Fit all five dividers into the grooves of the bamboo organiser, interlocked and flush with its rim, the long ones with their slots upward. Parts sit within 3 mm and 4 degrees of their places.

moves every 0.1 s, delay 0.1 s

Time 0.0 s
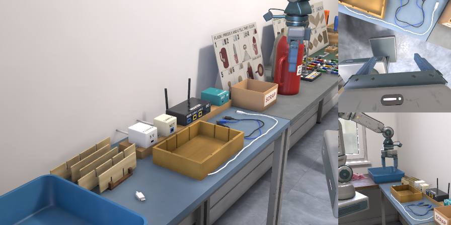C522 R595591566500600500524500597110e645498502

hold
B503500495
B511500482
B523499463
B533498446
R499501501 B540498435
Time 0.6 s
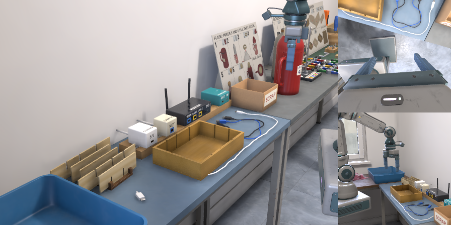C522 R593591573500600501533500595110e638498504

R501500501 B543497432
B543497432
B539498438
B531499453
B520499469
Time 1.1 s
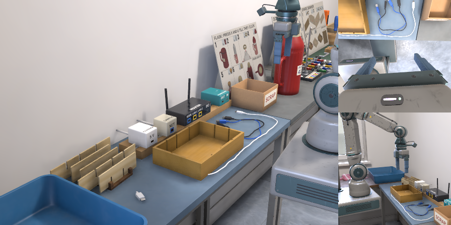C522 R593591591500600500553500585110e621498514

R500500499 B509500486
hold
hold
hold
hold
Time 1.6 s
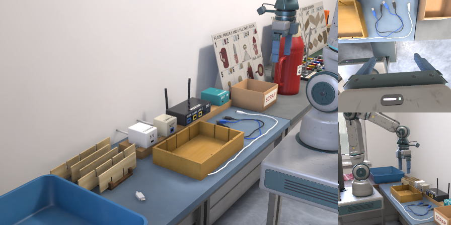C522 R593591593500600501555500584110e619498516

hold
R496501498500501500460
R491502494500503500460
R478504487500507500460
R465506480500510500460
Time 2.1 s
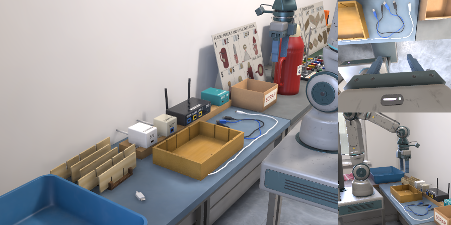C522 R590591591500600501557500582062e619498515

R455509474500513500460
R451510472500514500485
R450510470500515500500
R449510471500515500500
R449511471500515501500
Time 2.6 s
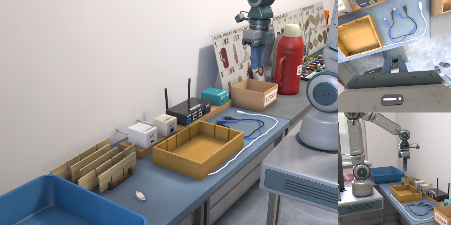C522 R567596577500600501575499566018e617498515

R449511471499515501500
R448511471499516501500
R448511471500516500500
R449511471500515500500
R449511471500515501500
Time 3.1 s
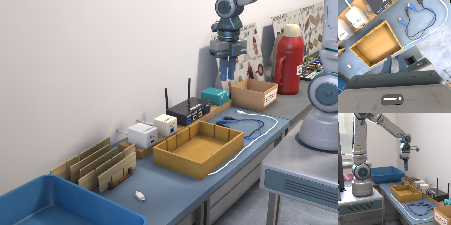C522 R540601562501600501590499543018e606498521

R449512471500515501500
R449513471500515501500
R449513471500515501500
R449513471500515501500
R449514471500515500500
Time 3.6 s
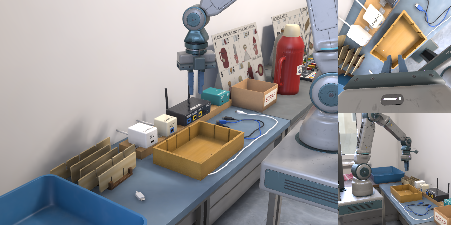C522 R514608546500600501598500517018e588501526

R450514471500515500500
R450515472500515501500
R450515472500515501500
R450516472500516501500
R450517472500516501500
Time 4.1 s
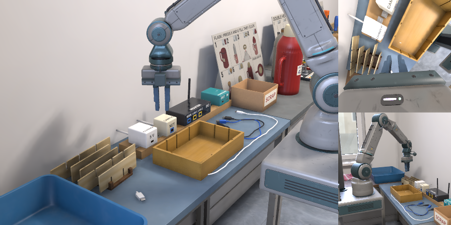C522 R489615531501600500600499490018e565510526

R451519472500515501500
R452520473500515501500
R452523473500515501500
R454525475500515501500
R459529478500514500500
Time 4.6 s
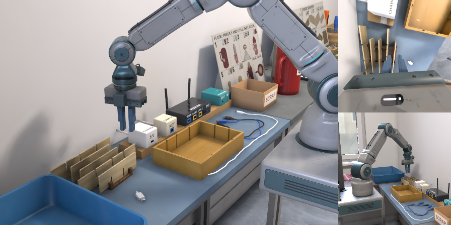C522 R464626516500600500593500464018e544525519

R468530483500512500500
R481524490500508501500
R492515497500505501500
R498506500
hold
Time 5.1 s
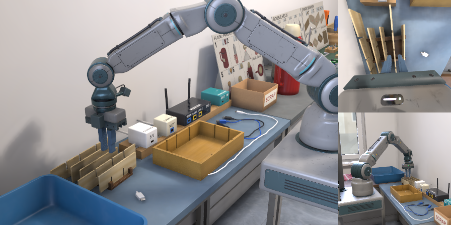C522 R452637510501600500586500449018e531540514

hold
hold
hold
R501505501500500501500
R501511501
R501514501
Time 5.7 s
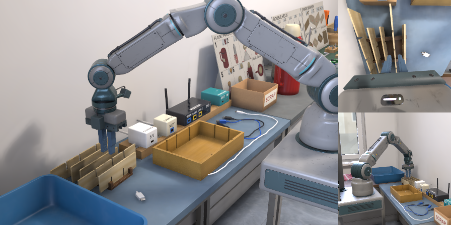C522 R452639510499600500586501449018e531541514

R500515501
R501519500500500501500
R500522500
R500519500
R500513500
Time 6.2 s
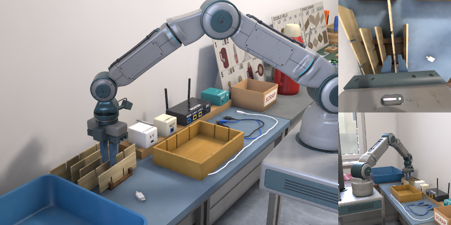C522 R452648510499600500586501449018e529544513

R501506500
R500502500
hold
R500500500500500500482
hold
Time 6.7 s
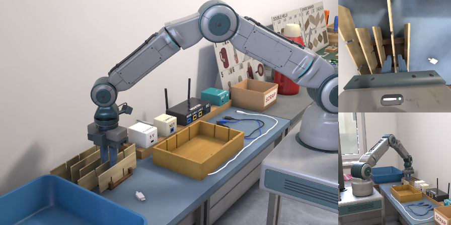C522 R452651510499600500586501449018e528546513

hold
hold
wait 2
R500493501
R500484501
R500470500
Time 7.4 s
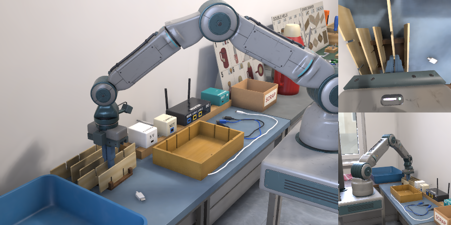C522 R452649510499600500586501449003e528545513

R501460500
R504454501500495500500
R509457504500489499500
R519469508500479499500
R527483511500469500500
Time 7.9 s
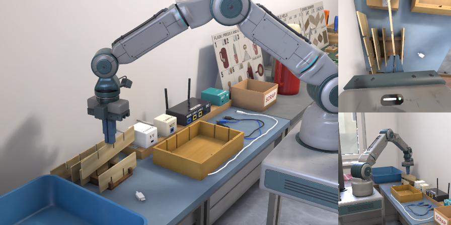C522 R456628512499600500593501463003e537533515

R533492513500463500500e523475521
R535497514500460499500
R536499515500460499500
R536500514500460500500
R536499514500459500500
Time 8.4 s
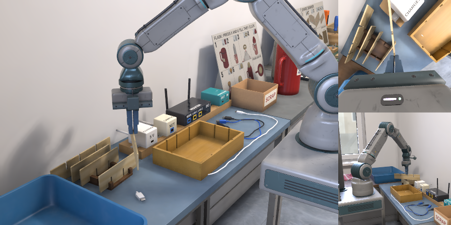C522 R474626519498600500595502531003e549521525

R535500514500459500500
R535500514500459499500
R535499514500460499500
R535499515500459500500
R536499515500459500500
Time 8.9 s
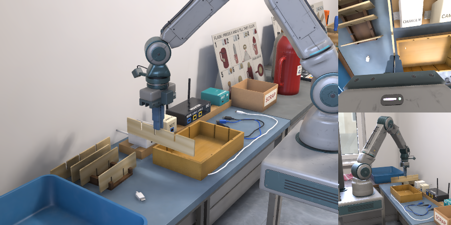C522 R490626526499600500556501583003e559515532

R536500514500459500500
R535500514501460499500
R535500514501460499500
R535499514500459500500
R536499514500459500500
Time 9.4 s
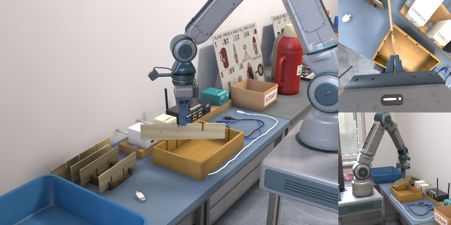C522 R510626534499600500479500598003e575508538

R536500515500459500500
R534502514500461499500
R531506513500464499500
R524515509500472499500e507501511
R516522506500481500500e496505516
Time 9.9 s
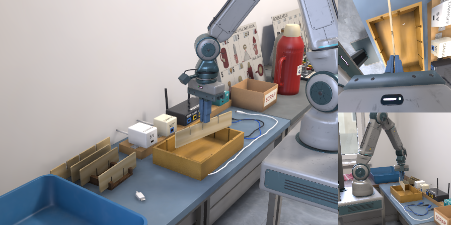C522 R525628540500600500427500568003e584505540

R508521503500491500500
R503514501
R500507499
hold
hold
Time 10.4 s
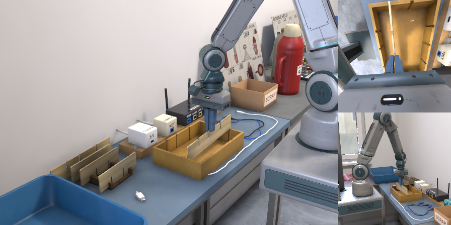C522 R528636542500600500419500559003e581507545

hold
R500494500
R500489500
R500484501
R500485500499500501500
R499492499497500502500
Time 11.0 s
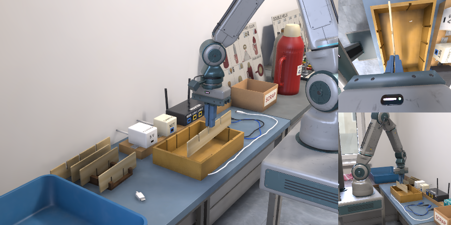C522 R528630542499600500419499559003e586505542

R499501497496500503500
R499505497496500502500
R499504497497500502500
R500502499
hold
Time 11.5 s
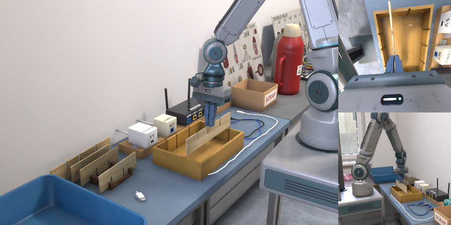C522 R528631540496600494419500559003e586505544

hold
R500501500
R500502499499499501500
R500504500498499502500
R500504501497500502500
R501505502
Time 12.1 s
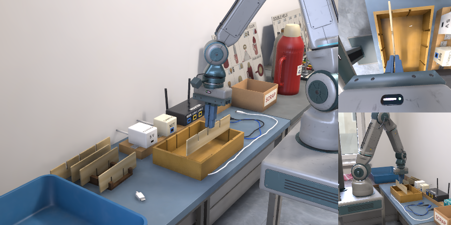C522 R528632540494600493419499559003e586505545

R501506501500500500500
R501506500
R500506500502500499500
R500509500502500498500
R499512499502500498500
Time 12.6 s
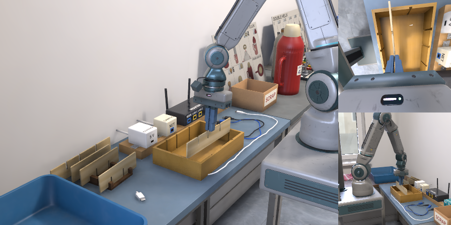C522 R528635541494600493419500559003e584507547

R499516499502500499500
R500518499
R500519499
R500517500
R500511500
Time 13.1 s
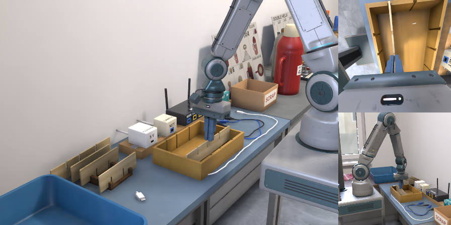C522 R528644540496600495419500559003e576510549

R500506500
hold
hold
R500500500
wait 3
R500500500500500500515
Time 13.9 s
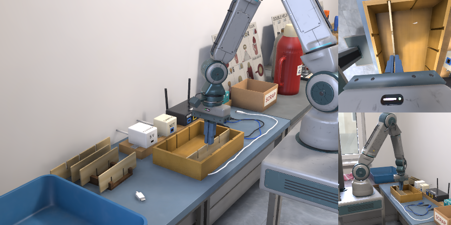C522 R528646540495600495419499559003e573511549

hold
hold
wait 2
R500495500
R500488500500500499500
R496478500
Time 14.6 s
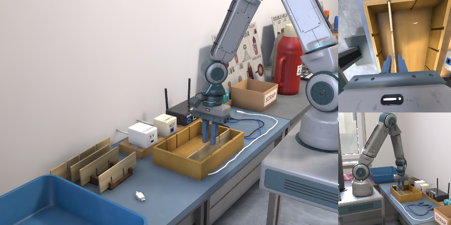C522 R528646540496600495419499559018e574511549

R489472499500499500500
R475478496501499501500
R461489493502499501500
R449498491502499500500
R445501491502499501500
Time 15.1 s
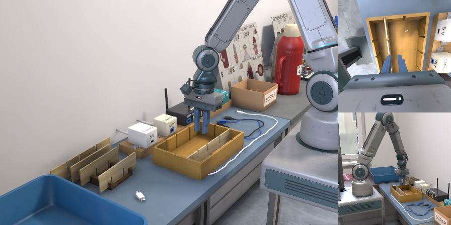C522 R518636539495600496419498558018e576509547

R444501491502498501500
R444500490502498501500
R444500491502499501500
R444500490502499502500
R444500491503498502500
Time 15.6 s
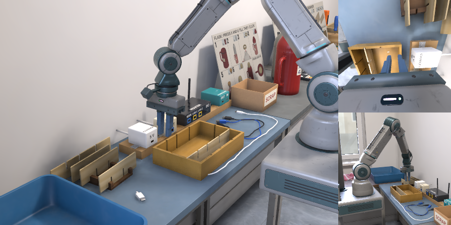C522 R490636533495600499417496556018e558520547

R444501490
R444501490502499502500
R444501491502498502500
R444500491503498502500
R444500490
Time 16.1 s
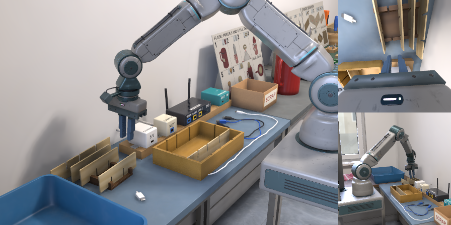C522 R461636528492600503416492553018e540534543

R445501490502498501500
R448503492503498502500
R459507494
R473510495
R486510498
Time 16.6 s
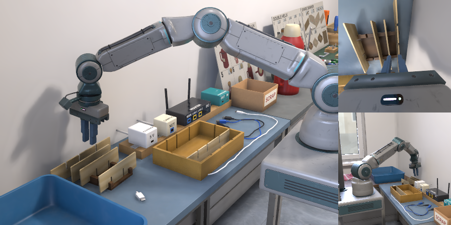C522 R435637523491599507415489551018e524556533

R494507500
R498503500
R500502500
hold
hold
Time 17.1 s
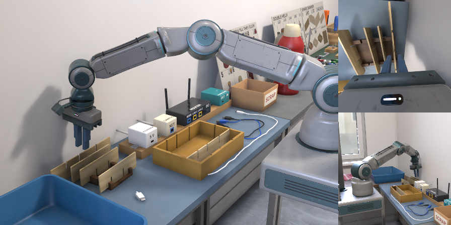C522 R431640523490599507415488551018e521562531

R500504500501500501500
R500510499
R499518499501500501500
R498523501
R499520501499500499500
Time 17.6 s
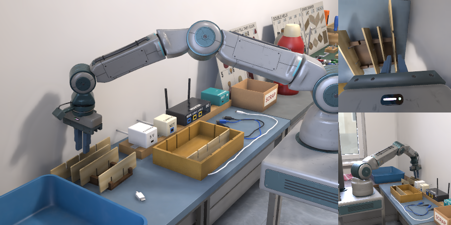C522 R431644522489599508415487551018e521563531

R500513500498500498500
R503506499497500496500
R504502498496500495482
R503500498497500496500
hold
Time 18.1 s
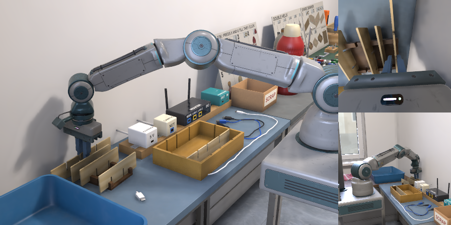C522 R431650522494600504414493551003e519570531

hold
hold
hold
hold
hold
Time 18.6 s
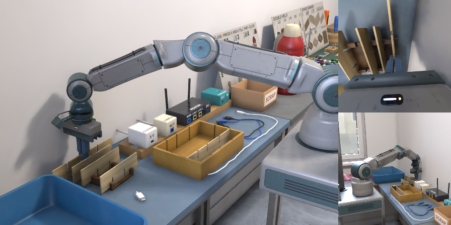C522 R431650522495600503414494551003e519571531

hold
hold
hold
R501493500
R500484500
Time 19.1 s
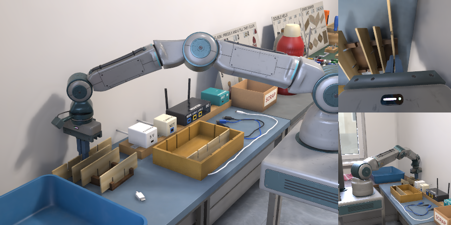C522 R431650522495600503414494551003e519571531

R500469500
R501459500
R507453502500500499500
R515455505
R529465510499501499500e524454522
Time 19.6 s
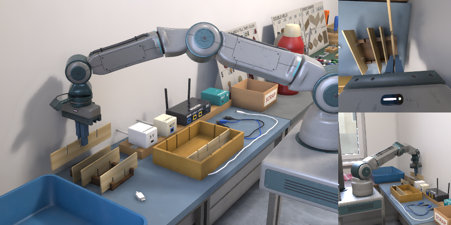C522 R432635522496600503414495551003e521562531

R543478514
R552490517499502499500
R555497516
R556499516499502499500
R556499517499502499500
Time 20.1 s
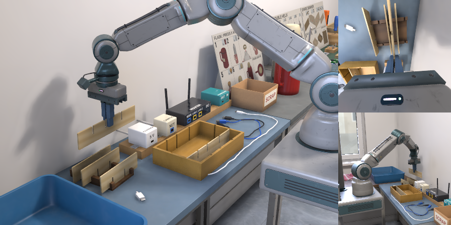C522 R453625529497600502415496553003e537537542

R556499517
R555500517500502498500
R555500517
R555499517499502498500
R555499517
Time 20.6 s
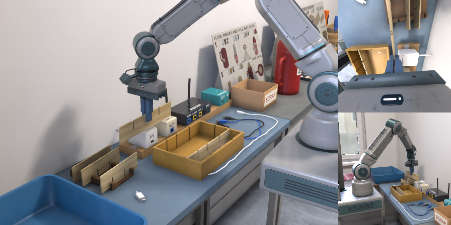C522 R482625538498600502417497556003e557520547

R554500517499502499500
R553503516
R551507515500502499500
R541518512
R528527508
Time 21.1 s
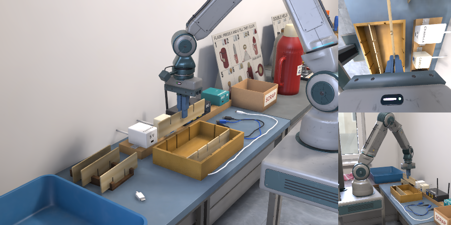C522 R509626547499600501418498558003e576509546

R514526504499500499500
R505518502
R501508500
R500503500
hold
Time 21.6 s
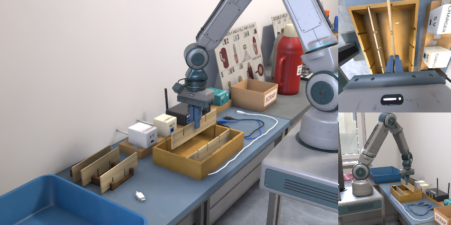C522 R517636549500600500419500558003e574511549

hold
R499501499499501501500
R498502499
R499503500498501502500
R500504501498500502500
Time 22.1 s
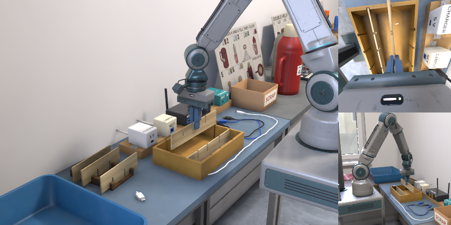C522 R517637549499600500419499559003e574511550

R502505501
R501505501
R501506501501500499500
R500506501
R499509500502500498500
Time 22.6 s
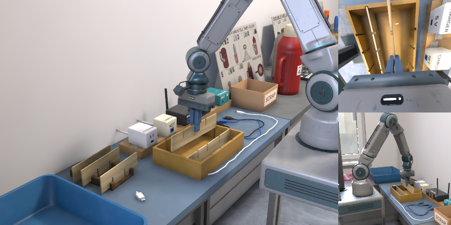C522 R517639549498600498419499559003e573512551

R499512499502500498500
R499516499
R500518500501500500500
R500518500
R500516500
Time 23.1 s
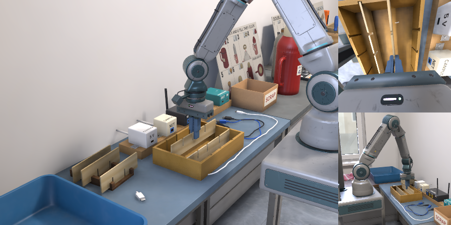C522 R517646549500600501419500559003e567516552

R500511500
R500507500
hold
R500501500
hold
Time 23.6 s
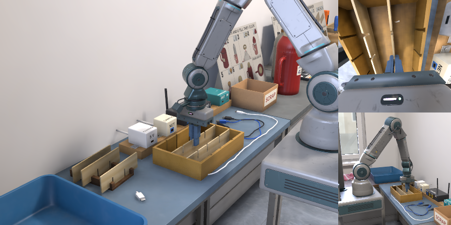C522 R517651549500600501419499559003e563518552

hold
R500501500500500500515
hold
hold
hold
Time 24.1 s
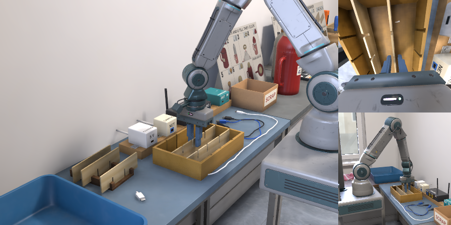C522 R517652549500600501419499559018e562518552

R500496500
R500489500
R500478500
R499466499
R492464496
R481473491
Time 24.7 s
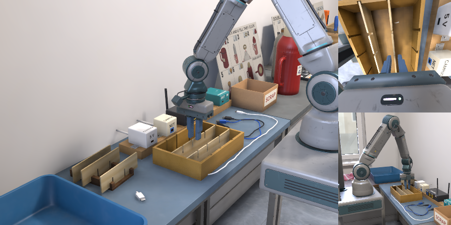C522 R516643549500600501419499559018e569514550

R467486485499499500500
R457495480499498500500e477514502
R452499476500498500500e469519501
R450501475500498500500
R449501475500498500500
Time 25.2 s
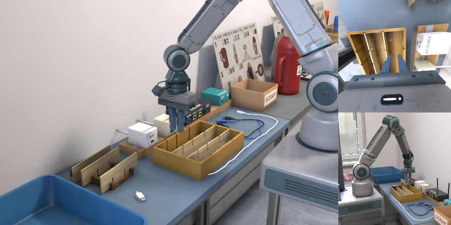C522 R500636540500600501418500557018e563517549

R450501476500498500500
R450500476500498501500
R450500475500498501500
R449500475500498501500
R449501475500498501500
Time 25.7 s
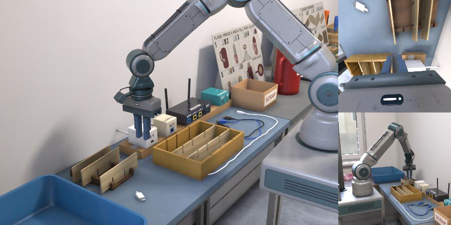C522 R474636527500600501416500554018e545529545

R451501476500498501500
R453502477500498500500
R461505481
R473510487500499501500
R485511494
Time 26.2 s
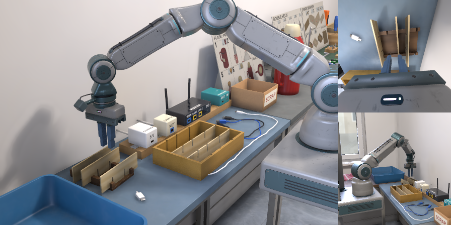C522 R448637514501600500414500552018e527549534

R494508498
R498505500
hold
hold
hold
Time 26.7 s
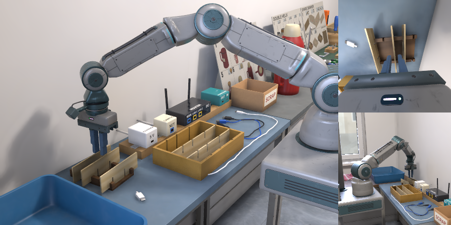C522 R446640513499600500414499551018e526552533

R501505500
R501511499
R501519500
R500522500
R501520500
R500513500
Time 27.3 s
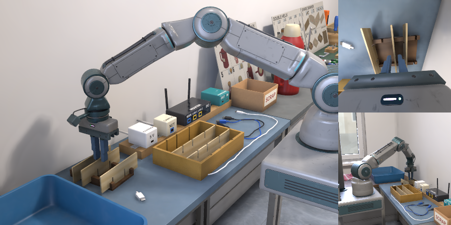C522 R446647513499600500414499551018e525554533

R500506500
hold
hold
R501500500499500500482
hold
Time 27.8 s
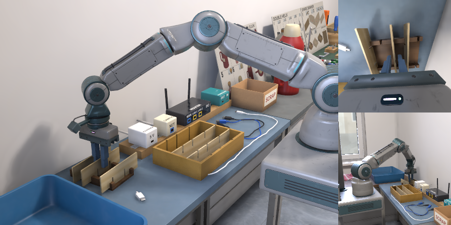C522 R446651513499600500414499551018e524556533

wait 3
R500500500
hold
hold
R500492500
R500482500
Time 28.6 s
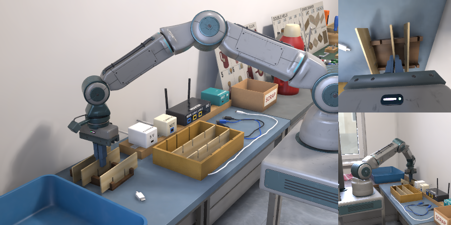C522 R446651513499600500414500551003e524556534

R500467500
R502458501500501500500
R509459503500506500500
R519467505500514500500
R534481510500525499500
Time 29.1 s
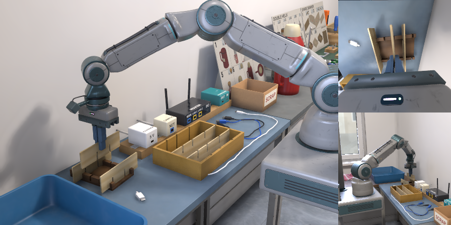C522 R447635514499600499416499554003e528547534

R547492513500535499500
R556499516500540500500
R558499516500542500500e538459502
R558499516500543499500
R558499516499543499500
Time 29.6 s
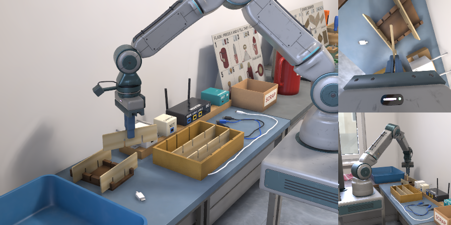C522 R471630520498600500461499592003e545526536

R558500516499543499500
R558499516500542500500
R554500515500540499500
R549502513500537499500
R536510510500527499500
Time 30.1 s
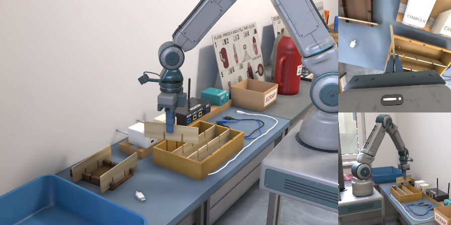C522 R500630529498600500535501594003e564511532

R522515506500516500500
R509515503
R502510501
R500505500500500500500
hold
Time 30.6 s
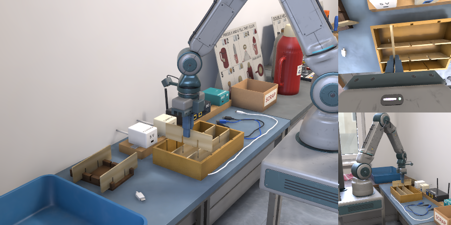C522 R510636532498600500559501581003e567509531

hold
hold
R500500501501500501500
R499501501502500502500
R500503501503500503500
R500505500
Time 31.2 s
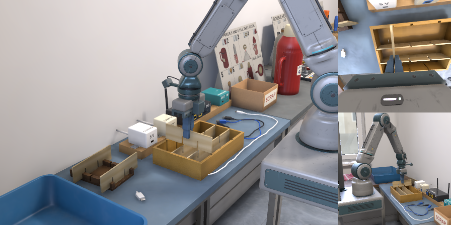C522 R510637532497600501559501581003e567509530

R502506499
R502508499
R500511500499500498500
R499514501498500497500
R499518501498500497500
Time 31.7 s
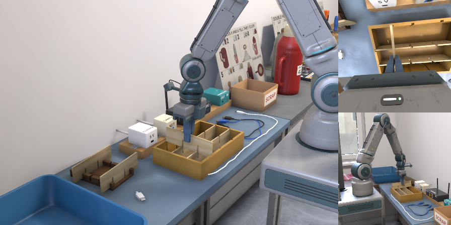C522 R511640532496600502559500581003e564511529

R500519501
R499518500
R500516500
R500511500
R500507500
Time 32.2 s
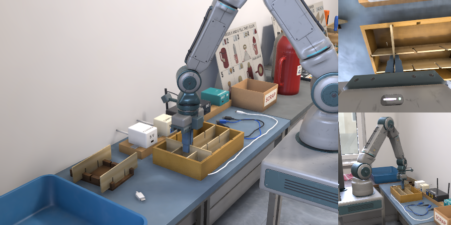C522 R510650532499600501559500581003e556516532

hold
hold
hold
R500500500500500500515
hold
hold
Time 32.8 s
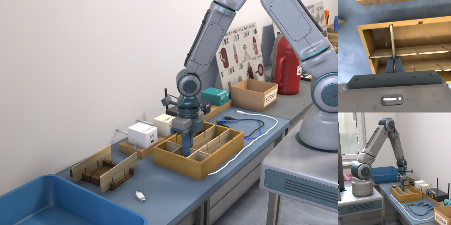C522 R510651532499600501559500581014e555517532

hold
R501496500
R500489500
R499478500
R498465499500502500500
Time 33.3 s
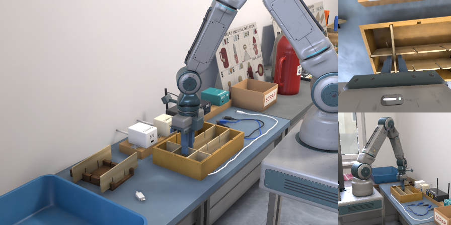C522 R510649532499600501559500581018e556516532

R491464495500508500500
R480474489500517500500
R467488483499527500500
R458496478499535500500
R453499475500540500500
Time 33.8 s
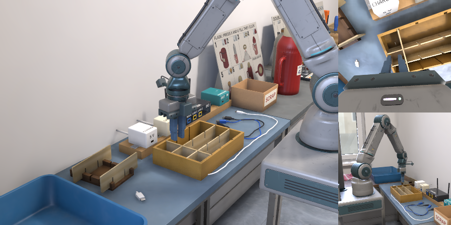C522 R500636527499600500580501561018e562512527

R451501474500541500500
R451501474500542500500e471522479
R451500475500542500500
R452501475500541501500
R454502474500539501500
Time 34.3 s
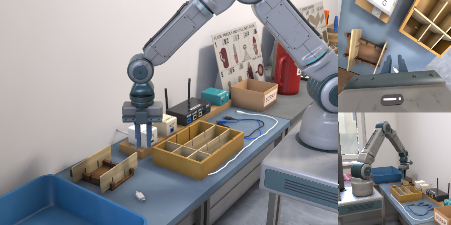C522 R473636512500600500599500484018e544525513

R461505479500533501500
R472510486500524501500
R485511493500514501500
R494508497
R499504499
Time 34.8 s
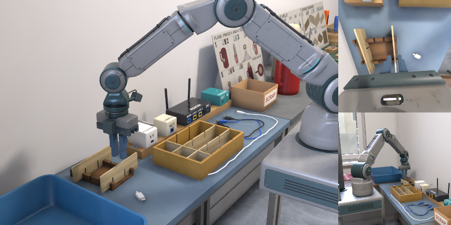C522 R461639505499600500586501449018e536535506

R500502500
hold
hold
R501506501
R501512501
R501520501
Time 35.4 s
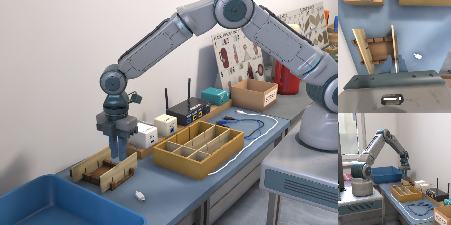C522 R461641505499600500586501449018e535536506

R500523501
R500520501
R500513500
R501506500
hold
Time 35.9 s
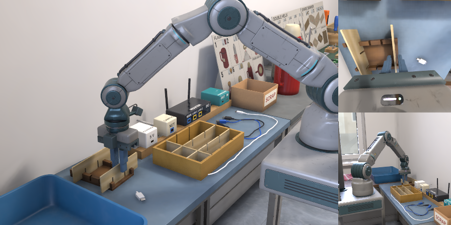C522 R461651505499600500586501449018e532540506

hold
R500499500500500500482
R500500500
hold
hold
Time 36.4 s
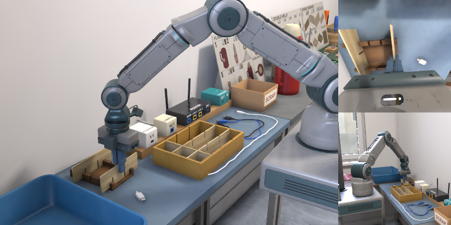C522 R461651505499600500586501449003e532540506

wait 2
R500493500
R500483500
R500468500
R501458501500499500500
R507453505500495500500
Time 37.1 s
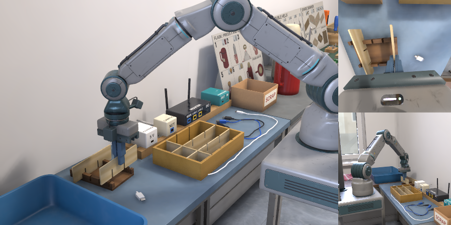C522 R461642505499600500586501449003e534537506

R516456510500489499500
R530470519500479499500
R541485527500470499500
R548496531500466500500
R550498532500464500500
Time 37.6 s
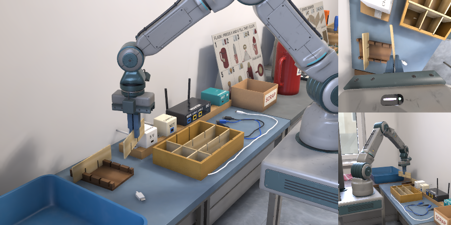C522 R477627516499600500599501487003e550519514

R550499531500464499500
R550499532500464499500
R550500532500464499500
R550500532500463499500
R548502531500464499500
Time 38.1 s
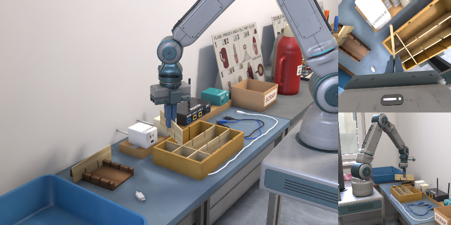C522 R500627531499600500590501544003e564510524

R546505529500466500500
R537515523500473500500
R525524515500482500500
R512524508500491499500
R504516503
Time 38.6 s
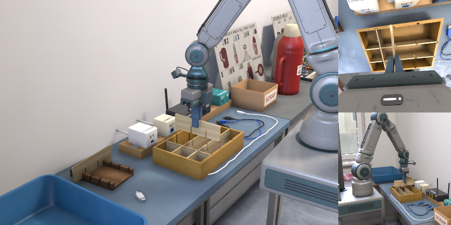C522 R518634543499600500560501580003e573507531

R501507500
hold
R500501500
hold
hold
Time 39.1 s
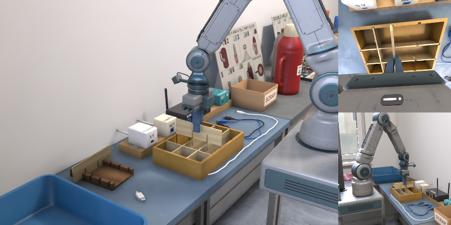C522 R519637543499600500559500581003e571508532

R499500501501500501500
R499501502502499503500
R500503501503499503500
R501505500502500503500
R501506499
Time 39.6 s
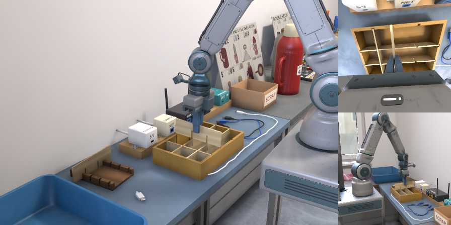C522 R518638543496600503558500581003e571508532

R501508499500500500500
R500511500499500498500
R499514501498500496500
R499517501498500497500
R500519501
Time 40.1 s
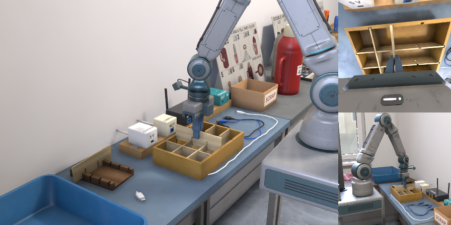C522 R518643543499600501559500581003e566510533

R500519500
R500517500
R500511500
R500506500
hold
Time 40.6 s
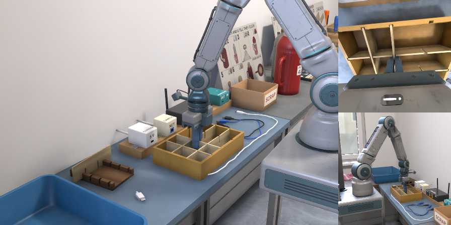C522 R518651543499600501559500581003e559515535

R500501501
R500501501500500500500
hold
R500501500500500500515
hold
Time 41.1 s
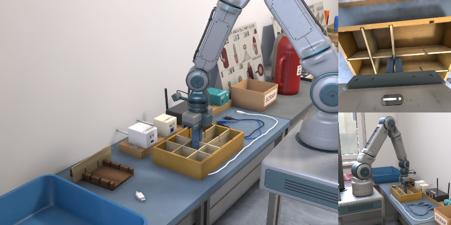C522 R518652543499600500559500581003e559515536

hold
hold
R500498500
R500492500
R500484500
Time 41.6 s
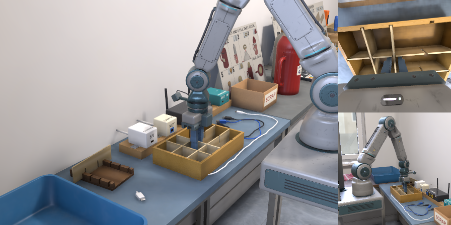C522 R518652543499600500559500581018e559515536

R499471500500501500500
R495462499500503500500
R483467495500509500500
R470480491500515500500
R457493487500522500500
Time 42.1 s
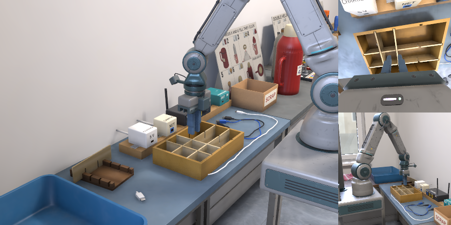C522 R512636541499600500568500573018e567510531

R449498485500527500500e471515492
R445500483500529500500
R444501484500529500500
R445501483500530500500
R445500483500530501500
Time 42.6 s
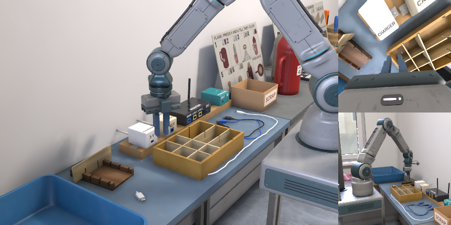C522 R487636534500600500593500536018e554517527

R444500483500529501500
R444501484500529501500
R444501484500530501500
R445501484500530501500
R447501484500528501500
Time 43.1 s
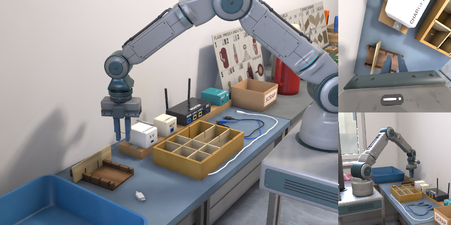C522 R459636525500600500599500484018e537533518

R450503485500526500500
R462507488500520501500
R475511493500513501500
R488509497500507501500
R495507499
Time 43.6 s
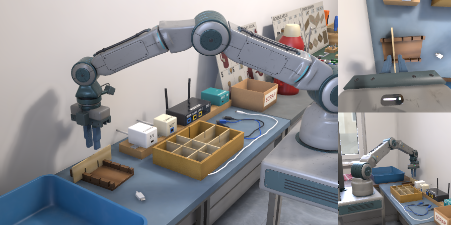C522 R439639518500600500587500450018e524553513

R499503500
hold
hold
hold
R500505500
R501512499
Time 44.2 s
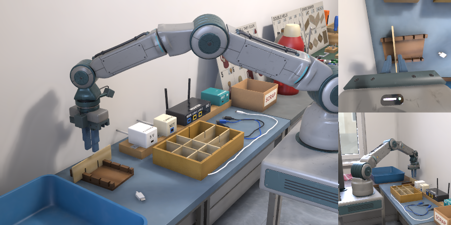C522 R439640518499600500586501449018e523556512

R501520499
R500523499
R500520500
R500513501
hold
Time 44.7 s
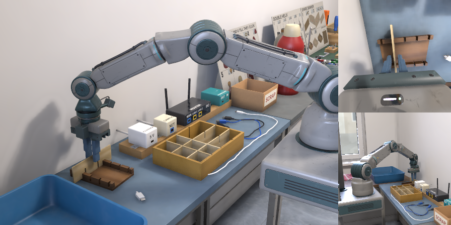C522 R439649518500600500586500449018e521560512

hold
R500500500
R500500500501500500482
R500501500
hold
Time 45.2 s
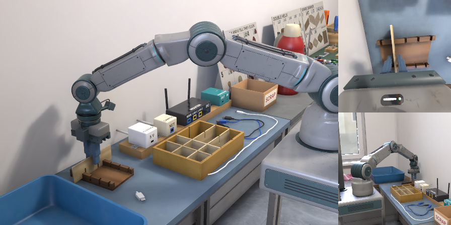C522 R439651518499600501586501449003e521560512

hold
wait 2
R500493500
R500485500
R500470500
R501459501500499500500
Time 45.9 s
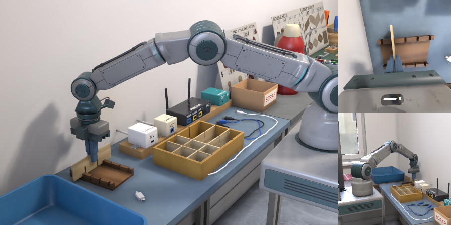C522 R439647518499600501586501449003e522558512

R506453503499497500500
R514457506500494500500
R528470512500487500500
R540482517500481500500
R549493521500478500500
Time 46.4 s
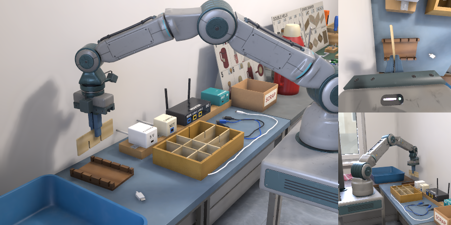C522 R445628520499600501591501458003e529544513

R551497522500477499500
R552499522500476499500
R552499522500476499500
R553499523500476500500
R553500522500476499500
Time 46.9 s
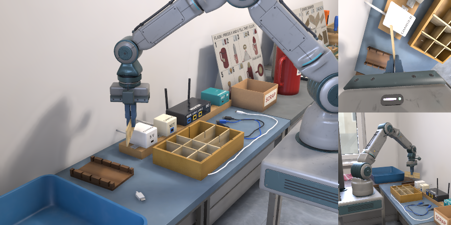C522 R470627532498600500600502498003e546523520

R552500523500476499500
R552499522500476499500
R552499522500476500500
R552499522500476500500
R552500523500476499500
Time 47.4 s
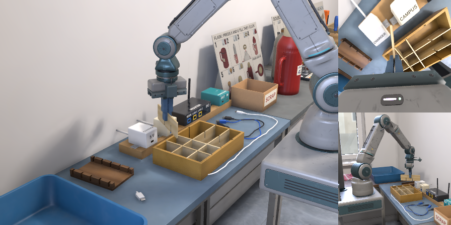C522 R497627544498600500592502540003e563511528

R552500522500476499500
R551502521500476500500
R547506520501478500500
R536516516501483499500
R524524510500489499500
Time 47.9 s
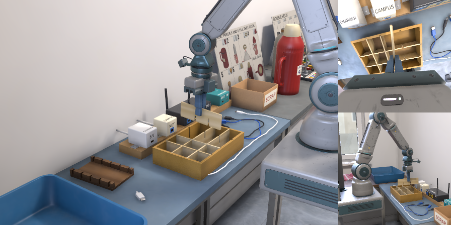C522 R523628555498600500567501574003e579504532

R512523505500494499500
R504515502
R500507500
hold
hold
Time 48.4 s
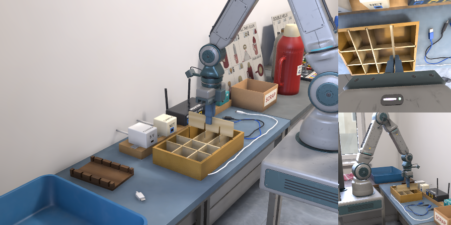C522 R529637558499600501559500581003e576506536

hold
R500501501501500502500
R500502502502500503500
R501503501502501503500
R501504500501501502500
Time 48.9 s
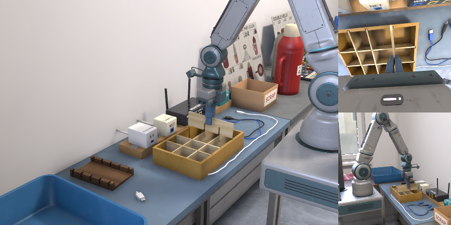C522 R529638558496600503559501581003e576506536

R501506499
R501508499
R500511500499499498500
R499515501498499497500
R499518501498500497500
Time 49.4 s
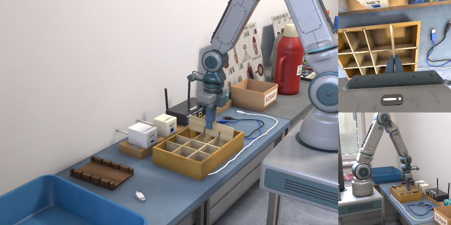C522 R530643558497600501559501581003e572509538

R499519501
R500518500
R500516500
R500511500
R501507500
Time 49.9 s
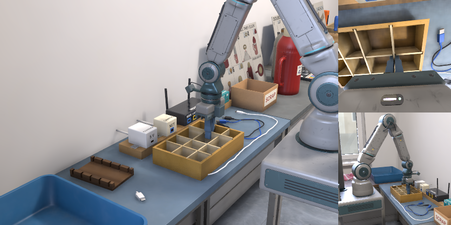C522 R529651559498600501559500581003e565513542

hold
hold
hold
R500501500500500500515
hold
hold
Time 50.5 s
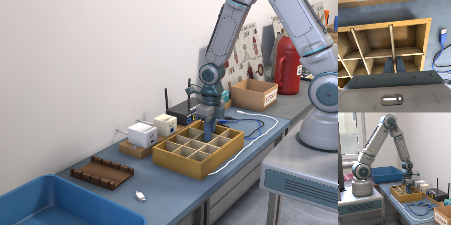C522 R529652558498600500559501581018e564514543

hold
R500496500
R500490500
R500480500
R501467500
R505458497
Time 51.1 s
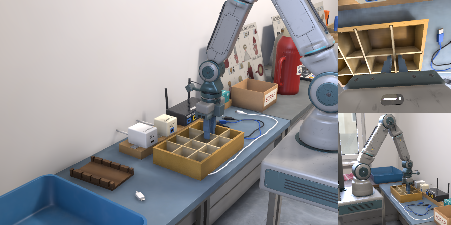C522 R529648559498600501559501581018e567512541

R513455493
R522456488
R529457485
R527465486
R518477490
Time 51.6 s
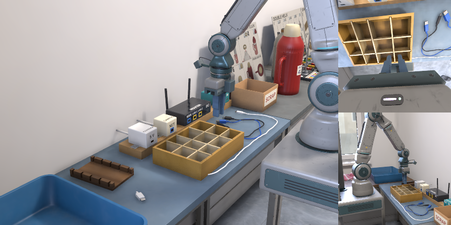C522 R538626554498600501559501581018e590501529

R508489496499500499500
R503496499
hold
hold
hold
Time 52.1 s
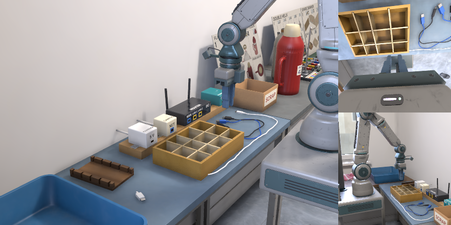C522 R543619552499600500559501581018e599499523

hold
hold
hold
hold
hold
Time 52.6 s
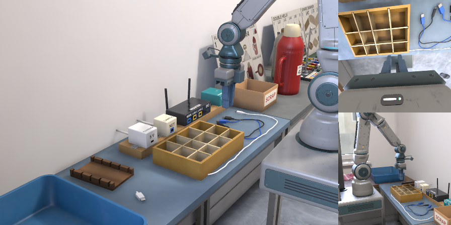C522 R543619552499600500559501581018e599499524

hold
hold
hold
hold
hold
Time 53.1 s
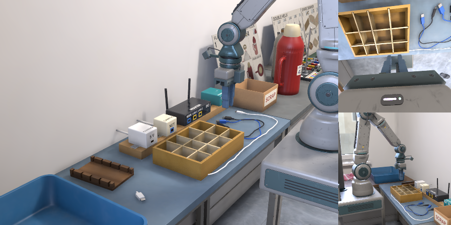C522 R543619552499600500559501581018e599499524

done
